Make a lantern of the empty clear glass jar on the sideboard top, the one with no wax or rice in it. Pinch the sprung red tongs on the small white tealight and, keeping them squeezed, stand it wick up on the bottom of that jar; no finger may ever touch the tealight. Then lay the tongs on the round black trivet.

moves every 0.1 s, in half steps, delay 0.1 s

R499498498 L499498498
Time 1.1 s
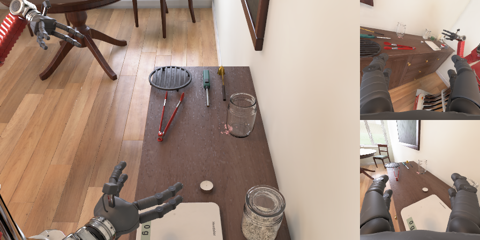C539 R482650383549514586587493451126t518426647i518574647m482574647r482426647e399703334 L394644542574524438447465423126t518574647i518426647m482426647r482574647e301683540

R500498503497496497500t500504500i500496500m500496500r500504500
R502500512494492492500t500507500i500493500m500493500r500507500
R505502522489484486500t500510500i500490500m500490500r500510500
R507506533484476480500t500510500i500490500m500490500r500510500
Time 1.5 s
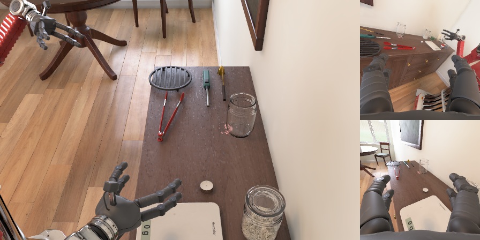C539 R482650385545515588589486457117t518433647i518566647m482566647r482434647e401702333 L394644542574524438447465423126t518574647i518426647m482426647r482574647e301683540

R507508541480472472500t500509500i500490500m500490500r500510500
R508508545478468469500t500507500i500489500m500489500r500511500
R507506546479468468500t500505500i500489500m500489500r500511500
R507506546478468466500t500505500i500489500m500489500r500511500
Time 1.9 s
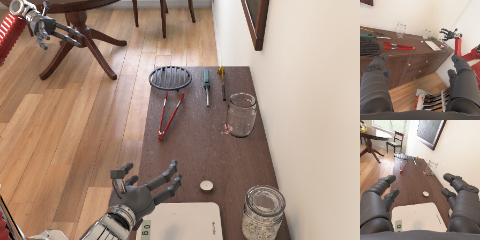C539 R483652394530521593591465478096t518443647i518555647m482555647r482445647e408700332 L394644542574525438447465423126t518574647i518426647m482426647r482574647e301683540

R507506546479468465500t500506500i500489500m500489500r500511500
R507506546481466467500t500507500i500489500m500489500r500511500
R505508547481466467500t500508500i500490500m500490500r500510500
R505508547481468467500t500509500i500496500m500496500r500504500
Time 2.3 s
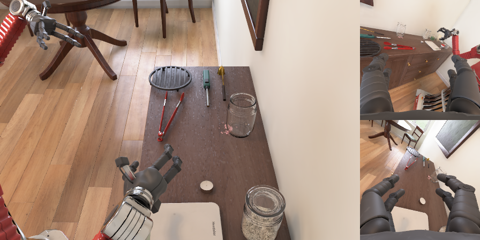C539 R484655405511531594579439511073t518451647i518541647m482541647r482459647e422693332 L394644542574525438447465423126t518574647i518426647m482426647r482574647e301683540

R504506549482468465500t500509500i500496500m500496500r500504500
R504506549482466465500t500509500
R503508552482466465500t500502500i500490499m500490499r500510499
R503508552483466467500t500512498i500477495m500477495r500523495
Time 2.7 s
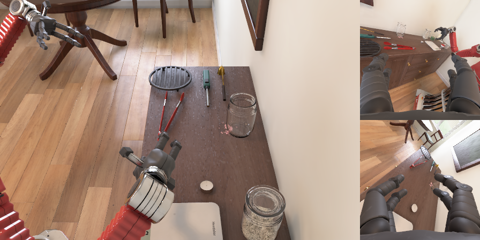C539 R485658416497543590555425537059t518461647i518536647m482536647r482464647e433686333 L394645542574525438447465423126t518574647i518426647m482426647r482574647e301683540

R503510554485466469500t500501500i500499500m500499500r500501500
R503510557485464469500i500507501m500507501r500493501
R502510560485464466500i500513502m500513502r500487502
R501510561485464466500t500499500
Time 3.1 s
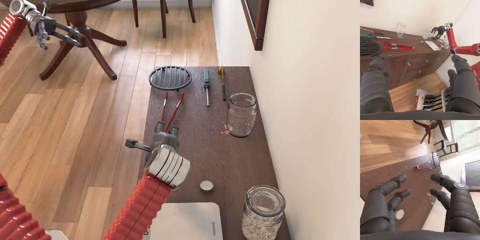C539 R486661429485555582523421557055t518463647i518534647m482534647r482466647e445676336 L394645542574525438447465423126t518574647i518426647m482426647r482574647e301683540

R501512561485466469500e553460537
R501514564485464469500
R500514567485464469500
R499514568486464467500
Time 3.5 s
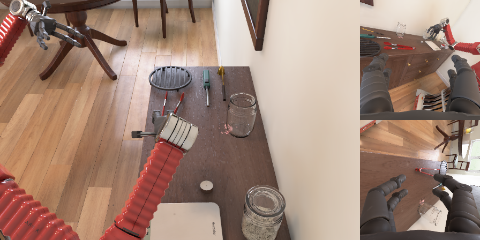C539 R486665442479569570488427568057t518463647i518537647m482537647r482463647e457668345 L394645542574525438447465423126t518574647i518426647m482426647r482574647e301683540

R497516569488462469500
R496516571486462470500
R497516569486464470500
R497516569485464469500
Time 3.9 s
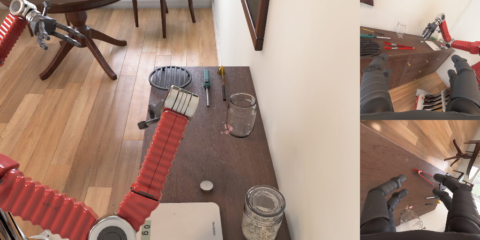C539 R486669457478580556454441567057t518463647i518537647m482537647r482463647e464665364 L394645542574525438447465423126t518574647i518426647m482426647r482574647e301683540

R496516571485462469500
R494516569485462469500
R495516566486462470500e512476575
R495514563488464469500e512466565 L499496498
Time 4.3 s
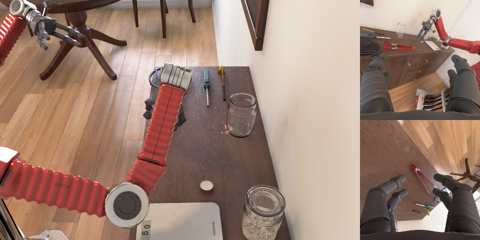C539 R485673470483589542428460557057t518463647i518537647m482537647r482463647e467663378 L394645542574525438447465423126t518574647i518426647m482426647r482574647e301683540

R494514562488464469500e506470562
R492516560485462469500
R494516556486462470500
R495514553487464472500
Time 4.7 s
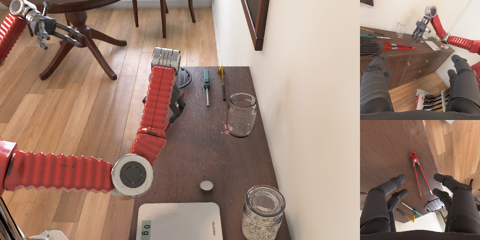C539 R485678484495596527407486533057t518463647i518537647m482537647r482463647e469656397 L394644542574525438447465423126t518574647i518426647m482426647r482574647e301683540

R496510542489470478500
R496506529492480484500
R497502515497488490500
hold
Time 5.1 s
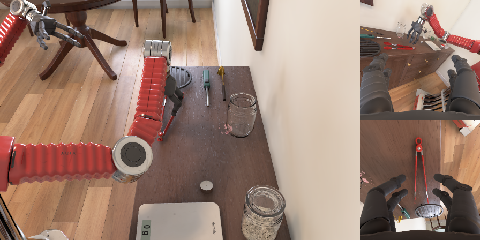C539 R484680491503598520402500518057t518463647i518537647m482537647r482463647e468653404 L394645542574525438447465423126t518574647i518426647m482426647r482574647e301683540

hold
hold
hold
hold
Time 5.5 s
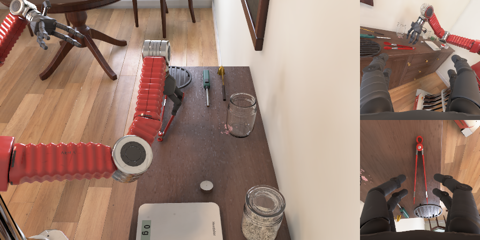C539 R484680491504598521401500517057t518463647i518537647m482537647r482463647e468653404 L394644542574525438447465423126t518574647i518426647m482426647r482574647e301683540

hold
R497494497
hold
hold
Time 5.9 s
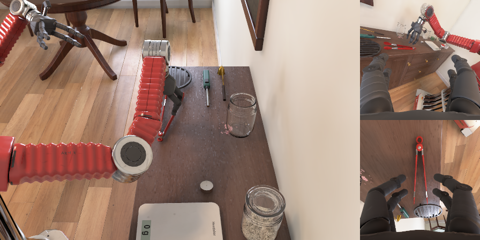C539 R484680491504598521401500517057t518463647i518537647m482537647r482463647e468653404 L394644542574525438447465423126t518574647i518426647m482426647r482574647e301683540

hold
R501510507
R503526516
R503548526500502500500
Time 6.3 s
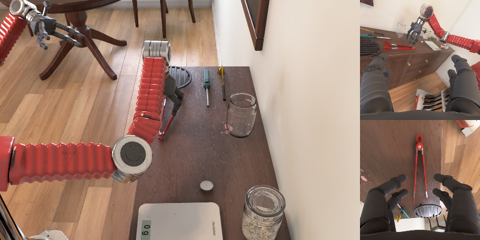C539 R485683493504598521402500517057t518463647i518537647m482537647r482463647e467654405 L394644542574525438447465423126t518574647i518426647m482426647r482574647e301683540

R505562532t500502500i500498500m500498500r500502500
R503560526t500503500i500496500m500496500r500504500
R501546517t500511498i500484497m500484497r500516497
R499530508t500502500i500498500m500498500r500502500
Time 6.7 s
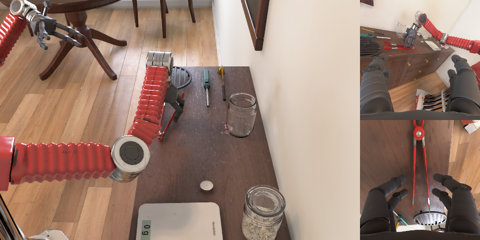C539 R485695498503598521402500518048t518467646i518532646m482532646r482468646e464659409 L394644542574525438447465423126t518574647i518426647m482426647r482574647e301683540

R500514503t500506499i500493499m500493499r500507499
R500504500t500497501i500505501m500505501r500495501
hold
Rm500504501
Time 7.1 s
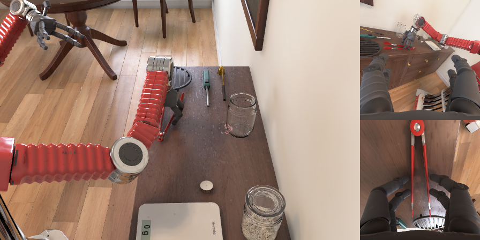C539 R486698499504598521402500518045t518469647i518530646m482530646r482470646e464660409 L394644542574525438447465423126t518574647i518426647m482426647r482574647e301683540

Rt500502500i500498500m500499500r500501500
Rt500505500i500496500m500495500r500504500
Rt500505500m500495500
Rt500505500i500496500m500495500r500504500
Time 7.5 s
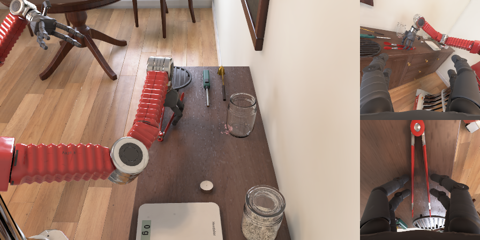C539 R486698499504598521402500518040t518472647i518528646m482529647r482471646e464660409 L394644542574525438447465423126t518574647i518426647m482426647r482574647e301683540

Rt500505500i500496500m500501500r500504500
Rt500505500i500496500m500501500r500499500
Rt500505500i500496500r500499500
Rt500501500i500496500
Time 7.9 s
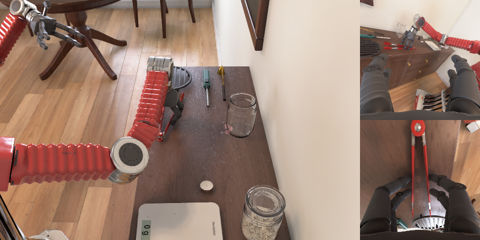C539 R486698499504598521402500518032t518477647i518525646m482530647r482472646e464660409 L394644542574525438447465423126t518574647i518426647m482426647r482574647e301683540

Rt500511497i500485496m500484496r500516496
Rt500522491i500470487m500468488r500532488
Rt500531484i500459477m500458479r500542479
Rt500524487i500467481m500470485r500530484
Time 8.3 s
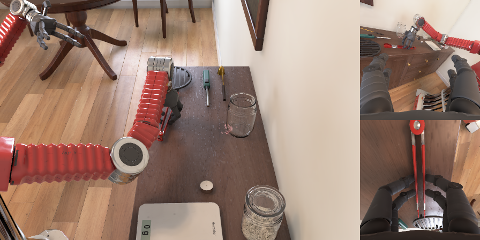C539 R486698499504598521402500518007t518488643i518512642m482511641r482489642e464660409 L394644542574525438447465423126t518574647i518426647m482426647r482574647e301683540

Rt500524488i500469483m500475488r500526487
Rt500518492i500475489m500483494r500519493
Rt500515494i500479491m500486496r500515495
Rt500515493i500478490
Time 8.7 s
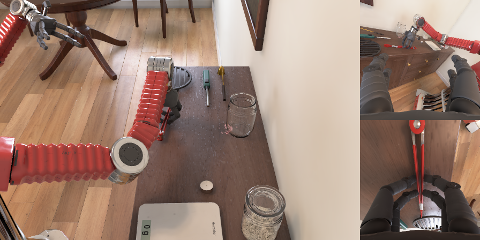C539 R486698499504598521402500518007t518489644i518512644m482512643r482490643e464660409 L394644542574525438447465423126t518574647i518426647m482426647r482574647e301683540

Rm500484494r500515493
R499490498
R499480498
R503466487496498501500
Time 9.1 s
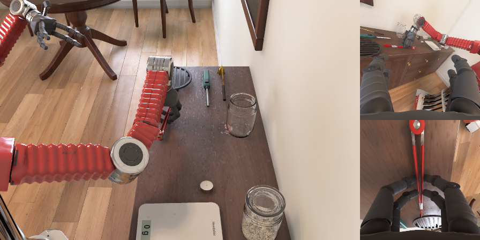C539 R486696499504598521402500518007t518489644i518512644m482512644r482489643e464659409 L394644542574525438447465423126t518574647i518426647m482426647r482574647e301683540

R510452471491492502500
R519442451485484504500t500518491i500476487m500483491r500518491
R527438432478478505500t500520489i500472484m500479488r500522488e520444484
R531438421473474501500t500523487i500469481m500475486r500525486e526424471
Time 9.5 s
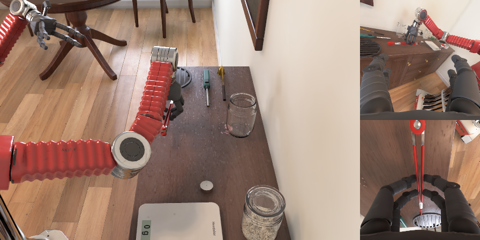C539 R489686489500599510400499508007t518489644i518512644m482511643r482489643e467651407 L394644542574525438447465423126t518574647i518426647m482426647r482574647e301683540

R530436416471472496500t500524486i500467479m500474485r500527484e526412469
R530436414467468491500e520410468
R528436418467466488500e513410466
R528434420468466482500e509410467
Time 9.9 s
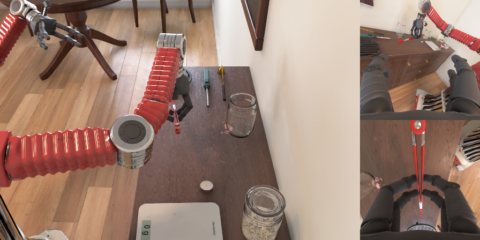C539 R496673471506599488401504485007t518489644i518512644m482511643r482490643e472632400 L394644542574524438447465423126t518574647i518426647m482426647r482574647e301683540

R526434424468466480500e503412466
R523440427470466478500e500420462
R521444431468466477500e494420461 Le500500500
R519446435470466476500e490420462
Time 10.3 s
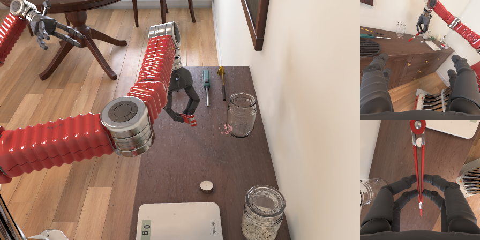C539 R502660454527591469410512458007t518489644i518512644m482511643r482490643e472614392 L394645542574524438447465423126t518574647i518426647m482426647r482574647e301683540

R516448441471466474500e488434460
R516452443470466473500e486440460
R515458446470468473500e482442463
R514460447470468473500e482448463
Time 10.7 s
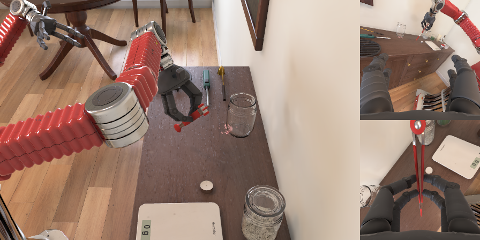C539 R507651442552575460427516434007t518489644i518512644m482511643r482490643e469600383 L394645542574524438447465423126t518574647i518426647m482426647r482574647e301683540

R512464449469468471500
R512470451466470471500
R512476454467474472500
R511480457467476472500
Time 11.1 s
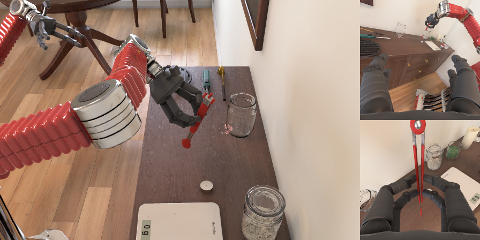C539 R511644432575552459446511416007t518489644i518512644m482511643r482490643e467596375 L394645542574525438447465423126t518574647i518426647m482426647r482574647e301683540

R510482458466478471500
R508486465470482476500
R507490477479488484500
R504494486487494490500
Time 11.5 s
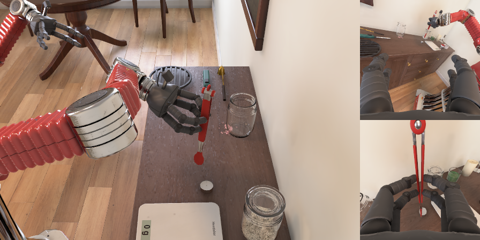C539 R513641425587530462460501408007t518489644i518512644m482511643r482490643e466596370 L394644542574524438447465423126t518574647i518426647m482426647r482574647e301683540

R499496493
hold
hold
hold
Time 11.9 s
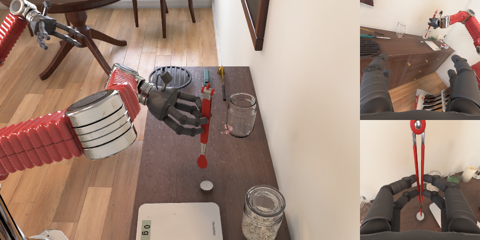C539 R513641424588527462460499408007t518489644i518512644m482511643r482490643e466596369 L394644542574525438447465423126t518574647i518426647m482426647r482574647e301683540

R500502500t500518491i500474486m500482492r500519491
R502508499t500512495i500482492m500491497r500510496
R503518497t500507497i500489495m500498500r500503499
R503526497501498502500t500505498i500492497m500502500r500499500
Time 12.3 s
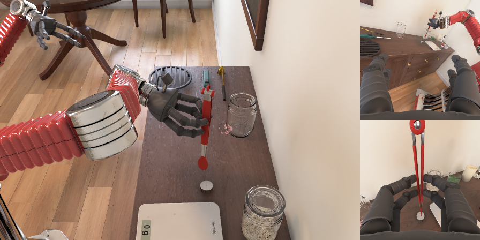C539 R514643424588528462460499408008t518488645i518512644m482512644r482489644e467597370 L394644542574525438447465423126t518574647i518426647m482426647r482574647e301683540

R503530497t500503499i500495498m500504501r500497501e504510505
R505530496503500500500t500502499i500497499m500505501r500495501e504508505
R506530498503500500500t500502499i500498499m500505501r500495501
R504528499t500502499i500498499m500503501r500496501
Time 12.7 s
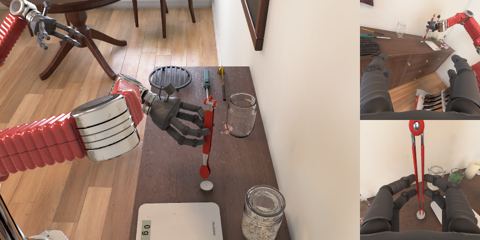C539 R515650423588529462461500408014t518485646i518515645m482517645r482484645e467598371 L394644542574525438447465423126t518574647i518426647m482426647r482574647e301683540

R503520497501500502500t500502499i500497499
R502512499i500497499m500501500
Rt500503499
Ri500496499
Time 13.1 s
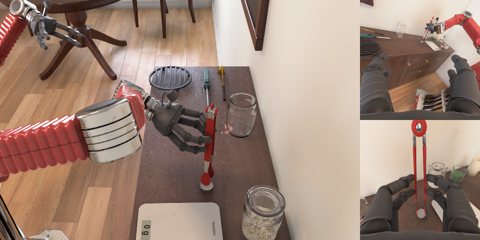C539 R516654423588530463461500408020t518483646i518519646m482522646r482480646e468601371 L394644542574525438447465423126t518574647i518426647m482426647r482574647e301683540

Rt500503499i500496499
Rr500500501
R499498498t500502499i500497499m500499500r500501500
Rt500501500i500499500r500501500
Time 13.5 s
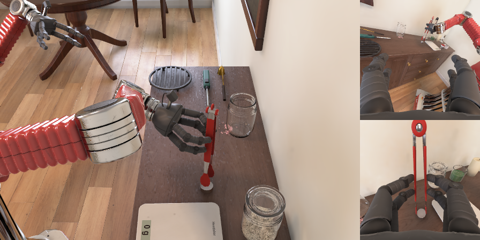C539 R516654423588530463461500408022t518482646i518520646m482523646r482479647e468601371 L394644542574525438447465423126t518574647i518426647m482426647r482574647e301683540

Rt500501500i500499500m500501500r500501499
Rt500500499i500500499r500500499
Rt500500499i500500499r500500499
Rt500500499i500500499m500500499r500500499
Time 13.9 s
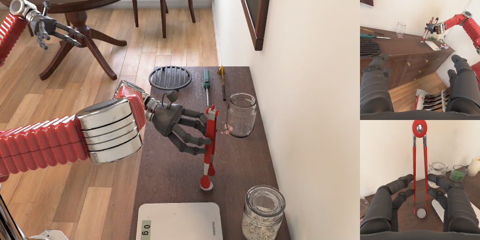C539 R516654423588530463461500408027t518480647i518523646m482526647r482477647e468601371 L394644542574525438447465423126t518574647i518426647m482426647r482574647e301683540

hold
Rt500501500
hold
Rm500497500
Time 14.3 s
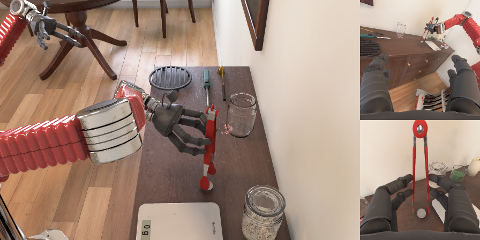C539 R516654423588530463461500408030t518478647i518524646m482528646r482475646e468601371 L394644542574525438447465423126t518574647i518426647m482426647r482574647e301683540

hold
Rt500503499i500496499m500496499r500504499
hold
hold
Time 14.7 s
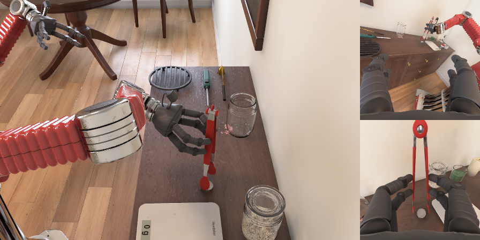C539 R516654423588530463461500408029t518479647i518524646m482527646r482475646e468601371 L394644542574525438447465423126t518574647i518426647m482426647r482574647e301683540

R496504498
R496514498
R496522498
R497524500
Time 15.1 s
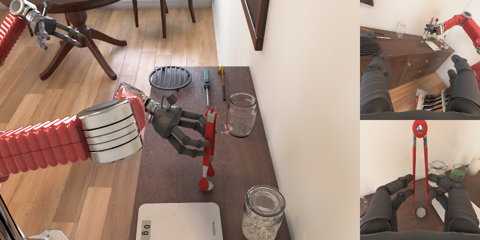C539 R516658423588530463461500408028t518479647i518524646m482527646r482476646e469602372 L394644542574525438447465423126t518574647i518426647m482426647r482574647e301683540

R497518500
R497512500
hold
R499498498
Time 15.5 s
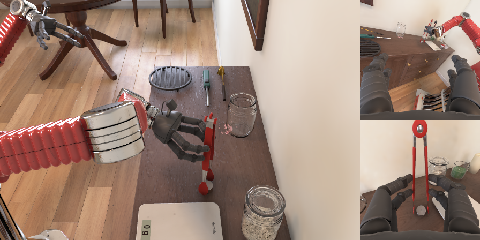C539 R515661423588530463461500408028t518479647i518524646m482527646r482476646e469604374 L394644542574525438447465423126t518574647i518426647m482426647r482574647e301683540

hold
hold
Rt500506498i500492498m500492498r500508498
Rt500511496i500485495m500485496r500515495
Rt500515495i500479493m500479494r500521493
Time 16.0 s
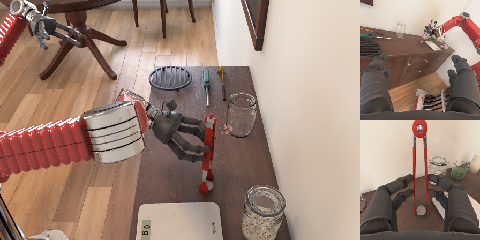C539 R515661423588530463461500408025t518481646i518522646m482524646r482478646e469604374 L394644542574525438447465423126t518574647i518426647m482426647r482574647e301683540

Rm500483494r500517494
Rt500512495
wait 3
R500488500
R500476503500498500500
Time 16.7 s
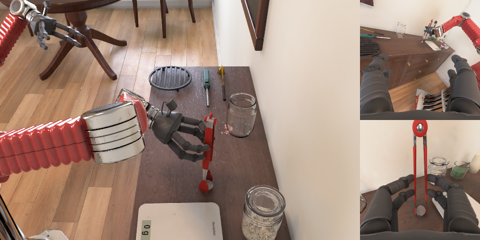C539 R516661423588530463461500408021t518483645i518520645m482522645r482480645e469603373 L394644542574525438447465423126t518574647i518426647m482426647r482574647e301683540

R503460510500496500500
R508450519500496500500
R518440537500492500500
R525434552500488500500
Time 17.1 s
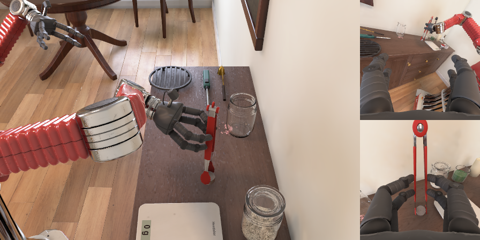C539 R518651428589530466464500407021t518483645i518520645m482522645r482481645e468599373 L394644542574525438447465423126t518574647i518426647m482426647r482574647e301683540

R531430563499486498500
R532432567499486498500
R532434567500486500500
R533430569500484500500e488472533
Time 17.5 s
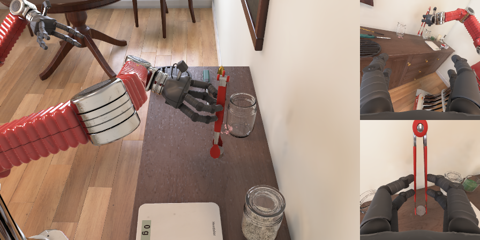C539 R525637443592530475474500403021t518483645i518520645m482522645r482480645e466594380 L394644542574525438447465423126t518574647i518426647m482426647r482574647e301683540

R533432566500484500500e487472531
R533432569502484499500
R535442572502484499500
R538454575500484500500
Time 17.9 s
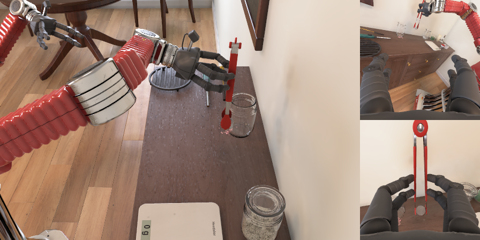C539 R533624458594530485485500401021t518483645i518520645m482522645r482481645e464589388 L394644542574525438447465423126t518574647i518426647m482426647r482574647e301683540

R540472581500484500500
R540488584500484500500
R541496585502484499500e490510567
R538502575500484497500e480496568
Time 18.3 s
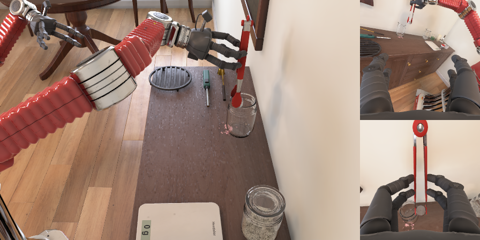C539 R542621477595531496496500400021t518483645i518520645m482522645r482481645e462591401 L394645542574525438447465423126t518574647i518426647m482426647r482574647e301683540

R527500558499488498500e476490556
R516498536500492500500e481490544
R508498516e489494522
R503496503
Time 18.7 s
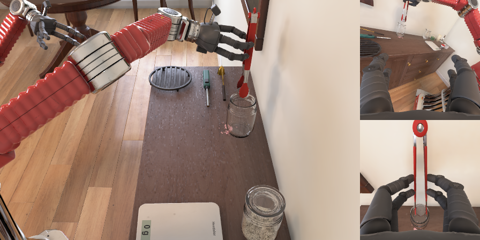C539 R547621486595530501502499400021t518483645i518520645m482522645r482481645e458589411 L394644542574525438447465423126t518574647i518426647m482426647r482574647e301682540

hold
hold
R497504500
R497516500502500499500e509516495
R497540500e516530495
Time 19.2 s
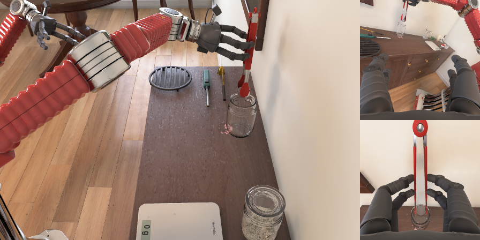C539 R547622486595530502502499400021t518483645i518520645m482522645r482481645e459590411 L394644542574525438447465423126t518574647i518426647m482426647r482574647e301683540

R499560498
R499578498
R499584498
R499590498e521558504
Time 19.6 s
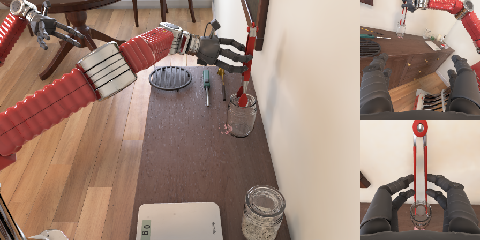C539 R547637486595530502502500400021t518483645i518520645m482522645r482481645e462598411 L394644542574525438447465423126t518574647i518426647m482426647r482574647e301683540

R499586498
R499574498
R499554498
R496534498
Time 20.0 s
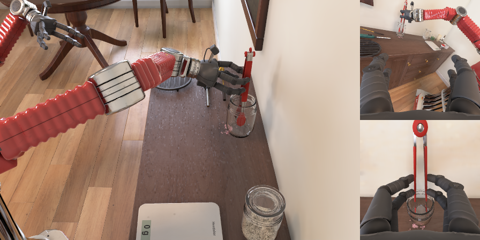C539 R547653486595530502502500400021t518483645i518520645m482522645r482481645e465607412 L394645542574525438447465423126t518574647i518426647m482426647r482574647e301683540

R497522497
R499506498
R499500498
R499498498
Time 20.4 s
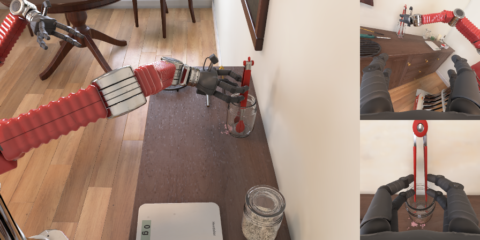C539 R547659486595530502502500400021t518483645i518520645m482522645r482481645e466610413 L394644542574525438447465423126t518574647i518426647m482426647r482574647e301683540

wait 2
Rt500508497i500487495m500489497r500510497
R499496498t500505498i500490496m500493498r500506498
Rt500503499i500493498m500496499r500504500
Rt500502500i500495499m500498500r500502500
Rt500502500i500497499m500499500r500501500
Rt500502499i500498499m500501500
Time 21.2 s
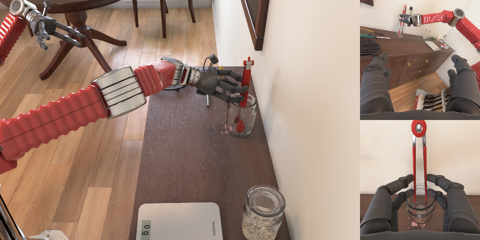C539 R547659486595530502502500400023t518481646i518520646m482523646r482479646e466610413 L394645542574525438447465423126t518574647i518426647m482426647r482574647e301683540

Rt500502499r500501500
Rt500501499i500498499r500501500
Rr500501500
Ri500498500r500501500
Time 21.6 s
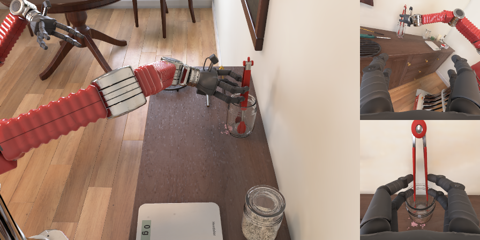C539 R547659486595530502502500400026t518480646i518522646m482525646r482477646e466610413 L394644542574525438447465423126t518574647i518426647m482426647r482574647e301683540

R497494500t500502500m500499500r500501500
R497490500
R497482500t500502500
R499464498r500502499
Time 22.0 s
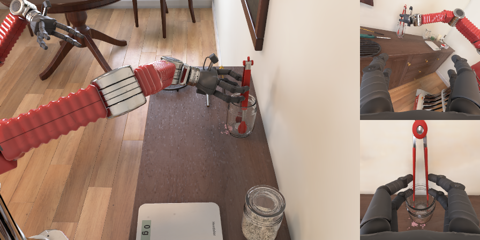C539 R547658487595530502502500400028t518480647i518523646m482526646r482476647e465609413 L394644542574525438447465423126t518574647i518426647m482426647r482574647e301683540

R499450498
R497446497i500497499
R497458497
R499474498t500502499
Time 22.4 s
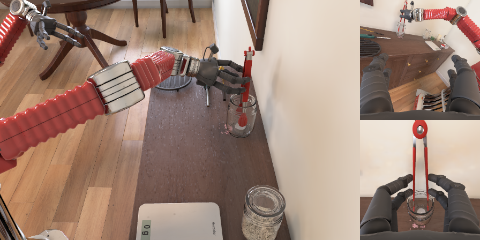C539 R547649486595530502502500400028t518479647i518523646m482526646r482476647e465605411 L394644542574525438447465423126t518574647i518426647m482426647r482574647e301683540

hold
hold
hold
R499480498t500505499i500493498m500495499r500506499
R499460498t500514495i500480493m500481494r500519493
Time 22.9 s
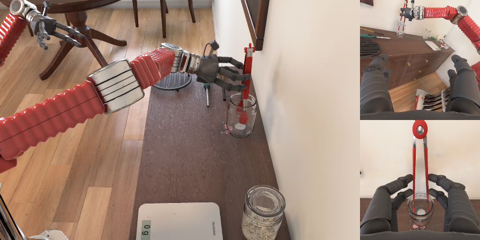C539 R547648486595530502502500400028t518479646i518523646m482526646r482476647e465604411 L394644542574525438447465423126t518574647i518426647m482426647r482574647e301683540

R499430498t500524489i500467484m500467486r500533485
R496412498t500527486i500462479m500463481r500536480
R494400499503500500500t500520489i500471483m500476488r500524487e485456491
R494402502506502501500e480454501
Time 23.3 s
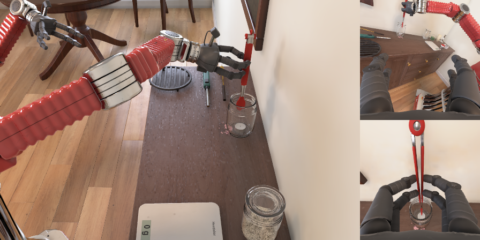C539 R547633486595530502502500400007t518489643i518512642m482512642r482490642e463597409 L394644542574525438447465423126t518574647i518426647m482426647r482574647e301683540

R486422509515508503500t500520489m500478489e479466509
R477450513528512506500
R469476522538516508500
R465488523543520511500
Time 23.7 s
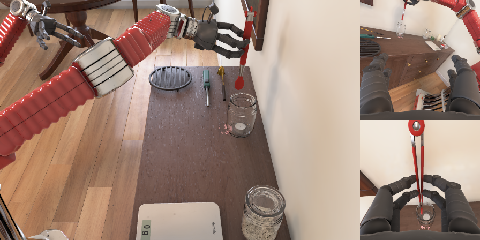C539 R543620489595533501495515401007t518489643i518512642m482512642r482490642e460592412 L394645542574524438447465423126t518574647i518426647m482426647r482574647e301683540

R462498526543522514500
R459498526545522515500
R459502526544522516500
R456504525542522517500
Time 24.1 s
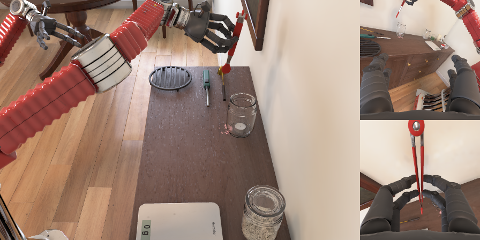C539 R535620495590543498478544413007t518489643i518512642m482512642r482490642e458594417 L394644542574525438447465423126t518574647i518426647m482426647r482574647e301683540

R455506527542524517500
R453506528541524518500
R453510528540524521500e487504526
R452510526540524521500e488500523
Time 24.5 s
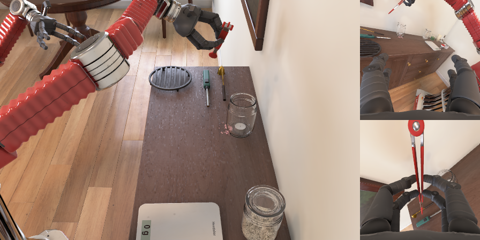C539 R526623501583555498457563436007t518489643i518512642m482512642r482490642e455595423 L394644542574525438447465423126t518574647i518426647m482426647r482574647e301683540

R447510527539526522500
R446512529535526523500
R446516531534526526500
R444518530534526526500
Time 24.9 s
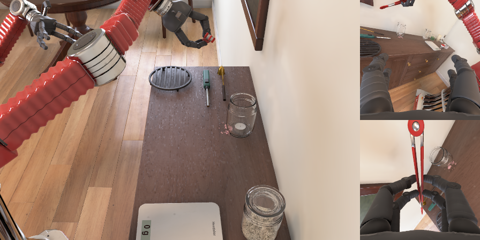C539 R515626507573569500436568465007t518489643i518512642m482512642r482490642e453597428 L394644542574525438447465423126t518574647i518426647m482426647r482574647e301683540

R442518530533528528500
R440520534531528529500
R437524536531528532500
R438524535529528533500
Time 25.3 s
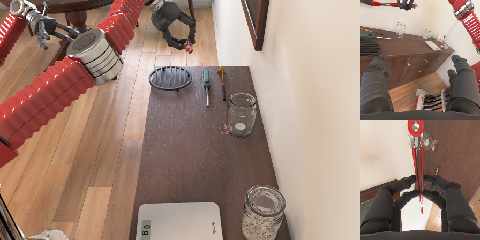C539 R502632515557582505418558495007t518489643i518512642m482512642r482490642e450600433 L394644542574525438447465423126t518574647i518426647m482426647r482574647e301683540

R435528535528528534500e489510522
R433528539525528534500
R432532543523526535500
R434536546525526537500
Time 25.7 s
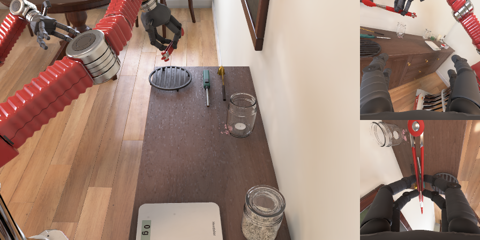C539 R488639523537592512409534523007t518489643i518512642m482512642r482490642e448603439 L394644542574525438447465423126t518574647i518426647m482426647r482574647e301683540

R437540549525524534500
R441540548524520532500
R456530538519512523500t500521488r500522488
R472518526514508514500
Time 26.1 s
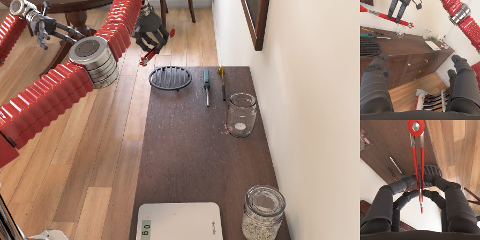C539 R475648534517596524409506541007t518489643i518512642m482512642r482490642e447610442 L394645542574525438447465423126t518574647i518426647m482426647r482574647e301683540

R486506511
hold
hold
hold
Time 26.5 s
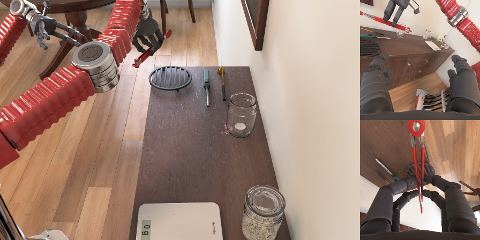C539 R472650537514595527410501544007t518489643i518512642m482512642r482490642e448611442 L394644542574525438447465423126t518574647i518426647m482426647r482574647e301683540

R500500497 L499502498
R499512498e505530503 L500512500e491510505
R500528500501500502500e511558507 L500528500e485522510
R500544500e513574507 L500542500e485534510
R502550499500500500500e515578506 L500548500500500500500e485540507
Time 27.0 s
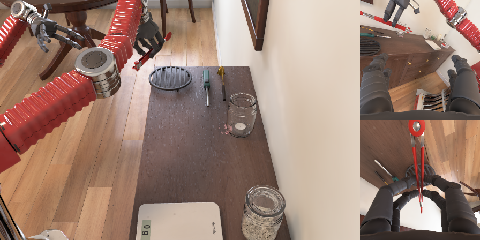C539 R472656537513595528410500544007t518489643i518512642m482512642r482490642e450621443 L394650543574525438447464423126t518574647i518426647m482426647r482574647e298687542

R499548498e513574507 L497548497e487542506
R499542498e512564506 L499542498e492542506
R499534498e512556506 L499534498e496540508
R499534498500500500500e512558506 L499536498e496540508
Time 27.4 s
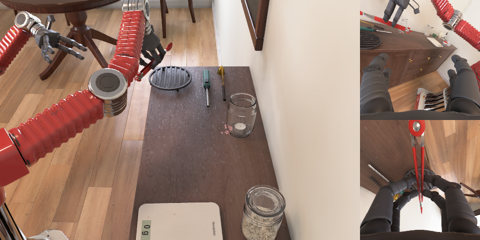C539 R472667537513595527410500543007t518489643i518512642m482512642r482490642e453636444 L394660543574525438447464423126t518574647i518426647m482426647r482574647e296696543

R499536498e512560506 L499538498e495542507
R499538498e512560506 L499538498498500501500e495542507
R499534498e512558506 L499536498e495540507
R499532498e512558506 L496534498e495540507
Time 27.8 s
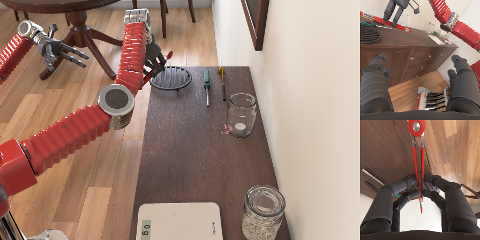C539 R473675537513595527410500543007t518489643i518512642m482512642r482490642e456649445 L395669543574525438448464423126t518574647i518426647m482426647r482574647e295705544

R497530497e511558507 L497532500e496540508
R497530497e512558508 L499530498502500499500e496538511
R496522498502500499500e510554510 L497522497e499536514
R496504498e503538510 Le498522510
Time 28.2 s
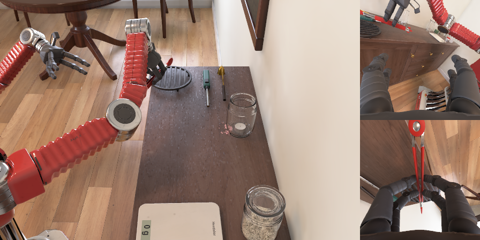C539 R472683537513595527410500543007t518489643i518512642m482512642r482490642e458661446 L394676543574525438447464423126t518574647i518426647m482426647r482574647e295713547

hold
R497490497
hold
hold
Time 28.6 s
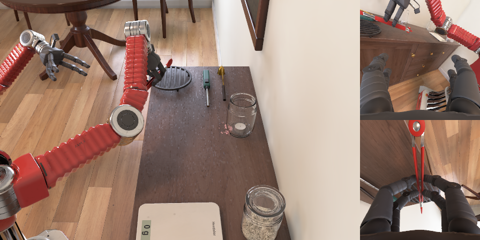C539 R472682537513595528410500543007t518489643i518512642m482512642r482490642e458663447 L394677542574525438447465423126t518574647i518426647m482426647r482574647e295713547

R500500500 L499498498
R505502509
R511508522
R520516540
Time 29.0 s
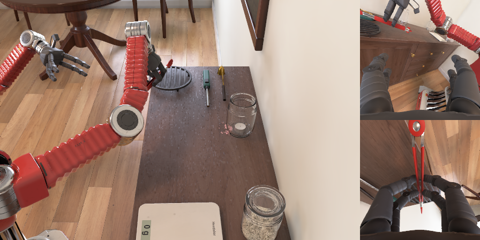C539 R473684538513595528410500543007t518489643i518512642m482512642r482490642e456662449 L394677542574525438447464423126t518574647i518426647m482426647r482574647e295713547

R527522553 L499498498
R528526550
R524528542502502499500
R514526527
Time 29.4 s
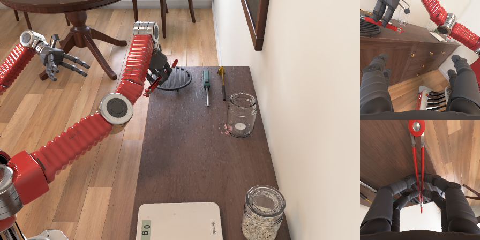C539 R479689548513595527410500543007t518489643i518512642m482512642r482490642e445656458 L394677542574525438447464423126t518574647i518426647m482426647r482574647e294713547

R507522515
R504514505t500521487i500472484m500479490
R500508500
hold
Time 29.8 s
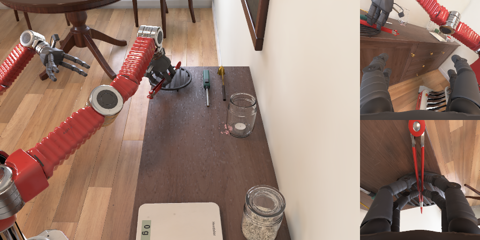C539 R480694551513595527410500544007t518489643i518512642m482512642r482490642e443656460 L394677542574525438447464423126t518574647i518426647m482426647r482574647e294713547

R499498498
hold
hold
R499496498t500519489i500474486m500480491r500520490
Rt500509496i500488495m500491497r500510496
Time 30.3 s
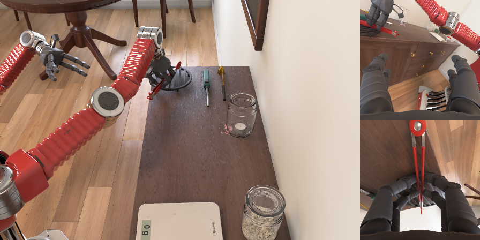C539 R480694551514595528410500544007t518489643i518512643m482512642r482490642e443656460 L394677542574525438447464423126t518574647i518426647m482426647r482574647e295713547

Rt500499500i500499500m500499500r500501500
R499496498i500501500m500501500r500499500
hold
Rt500500499i500500499m500500499r500500499
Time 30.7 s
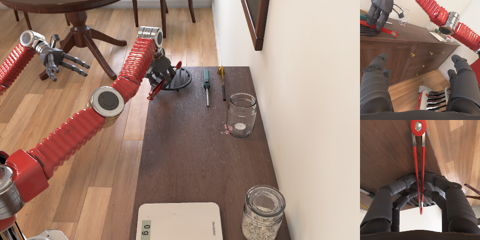C539 R480694551514595528410500544014t518486644i518516644m482515644r482486644e443656460 L394677542574525438447464423126t518574647i518426647m482426647r482574647e295713547

R499496498t500500499i500499499m500500499r500501499
Rt500495500i500503500m500504500r500496500
Rt500487501i500511501m500511501r500488501
Rt500481502i500517502m500517502r500482502
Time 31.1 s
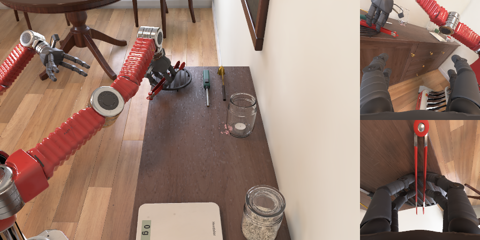C539 R480694551514595528410500544026t518479644i518521645m482523644r482478645e443656460 L394677542574525438447464423126t518574647i518426647m482426647r482574647e295713547

R497490497t500477501i500521501m500521501r500480501
R496484493t500485502i500516501m500521501r500480501
R494468487t500490501i500512501m500513501r500488501
R490452482i500505501m500504501r500495501
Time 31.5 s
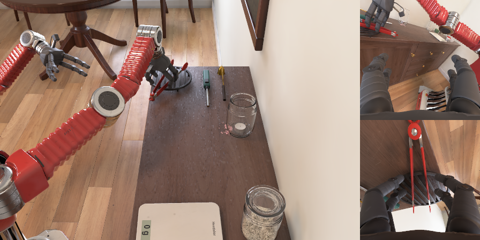C539 R480691550514595528410500544068t518458646i518541646m482545646r482456646e445656459 L394677542574525438447464423126t518574647i518426647m482426647r482574647e295713547

R485434479
R484424474m500498500r500501500
R484418471
R486420473
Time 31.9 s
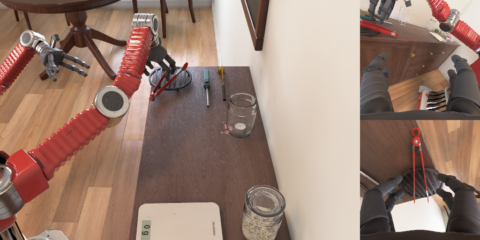C539 R477676545514595528410500544072t518456647i518544647m482544647r482456647e448651456 L394677542574525438447464423126t518574647i518426647m482426647r482574647e295713547

R488438479
R490458485
R495478491
hold
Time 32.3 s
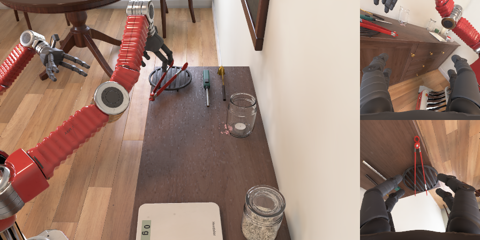C539 R475667542514595528410500544072t518456647i518544647m482544647r482456647e448648454 L394677542574525438447464423126t518574647i518426647m482426647r482574647e295713547

hold
hold
hold
hold
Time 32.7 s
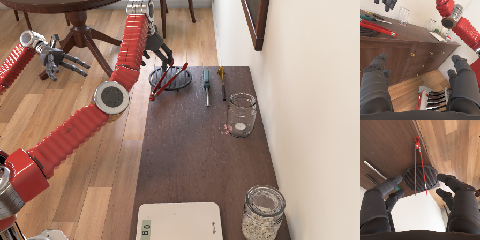C539 R475667542514595528410500544072t518456647i518544647m482544647r482456647e448647454 L394677542574525438447464423126t518574647i518426647m482426647r482574647e295713547

hold
hold
hold
hold
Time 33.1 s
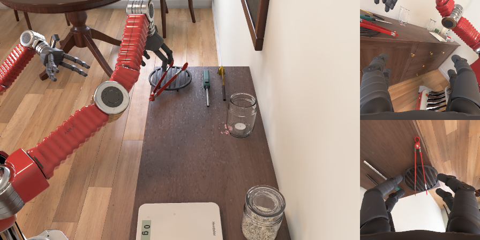C539 R475667542514595528410500544072t518456647i518544647m482544647r482456647e448647454 L394677542574525438447464423126t518574647i518426647m482426647r482574647e295713547

done
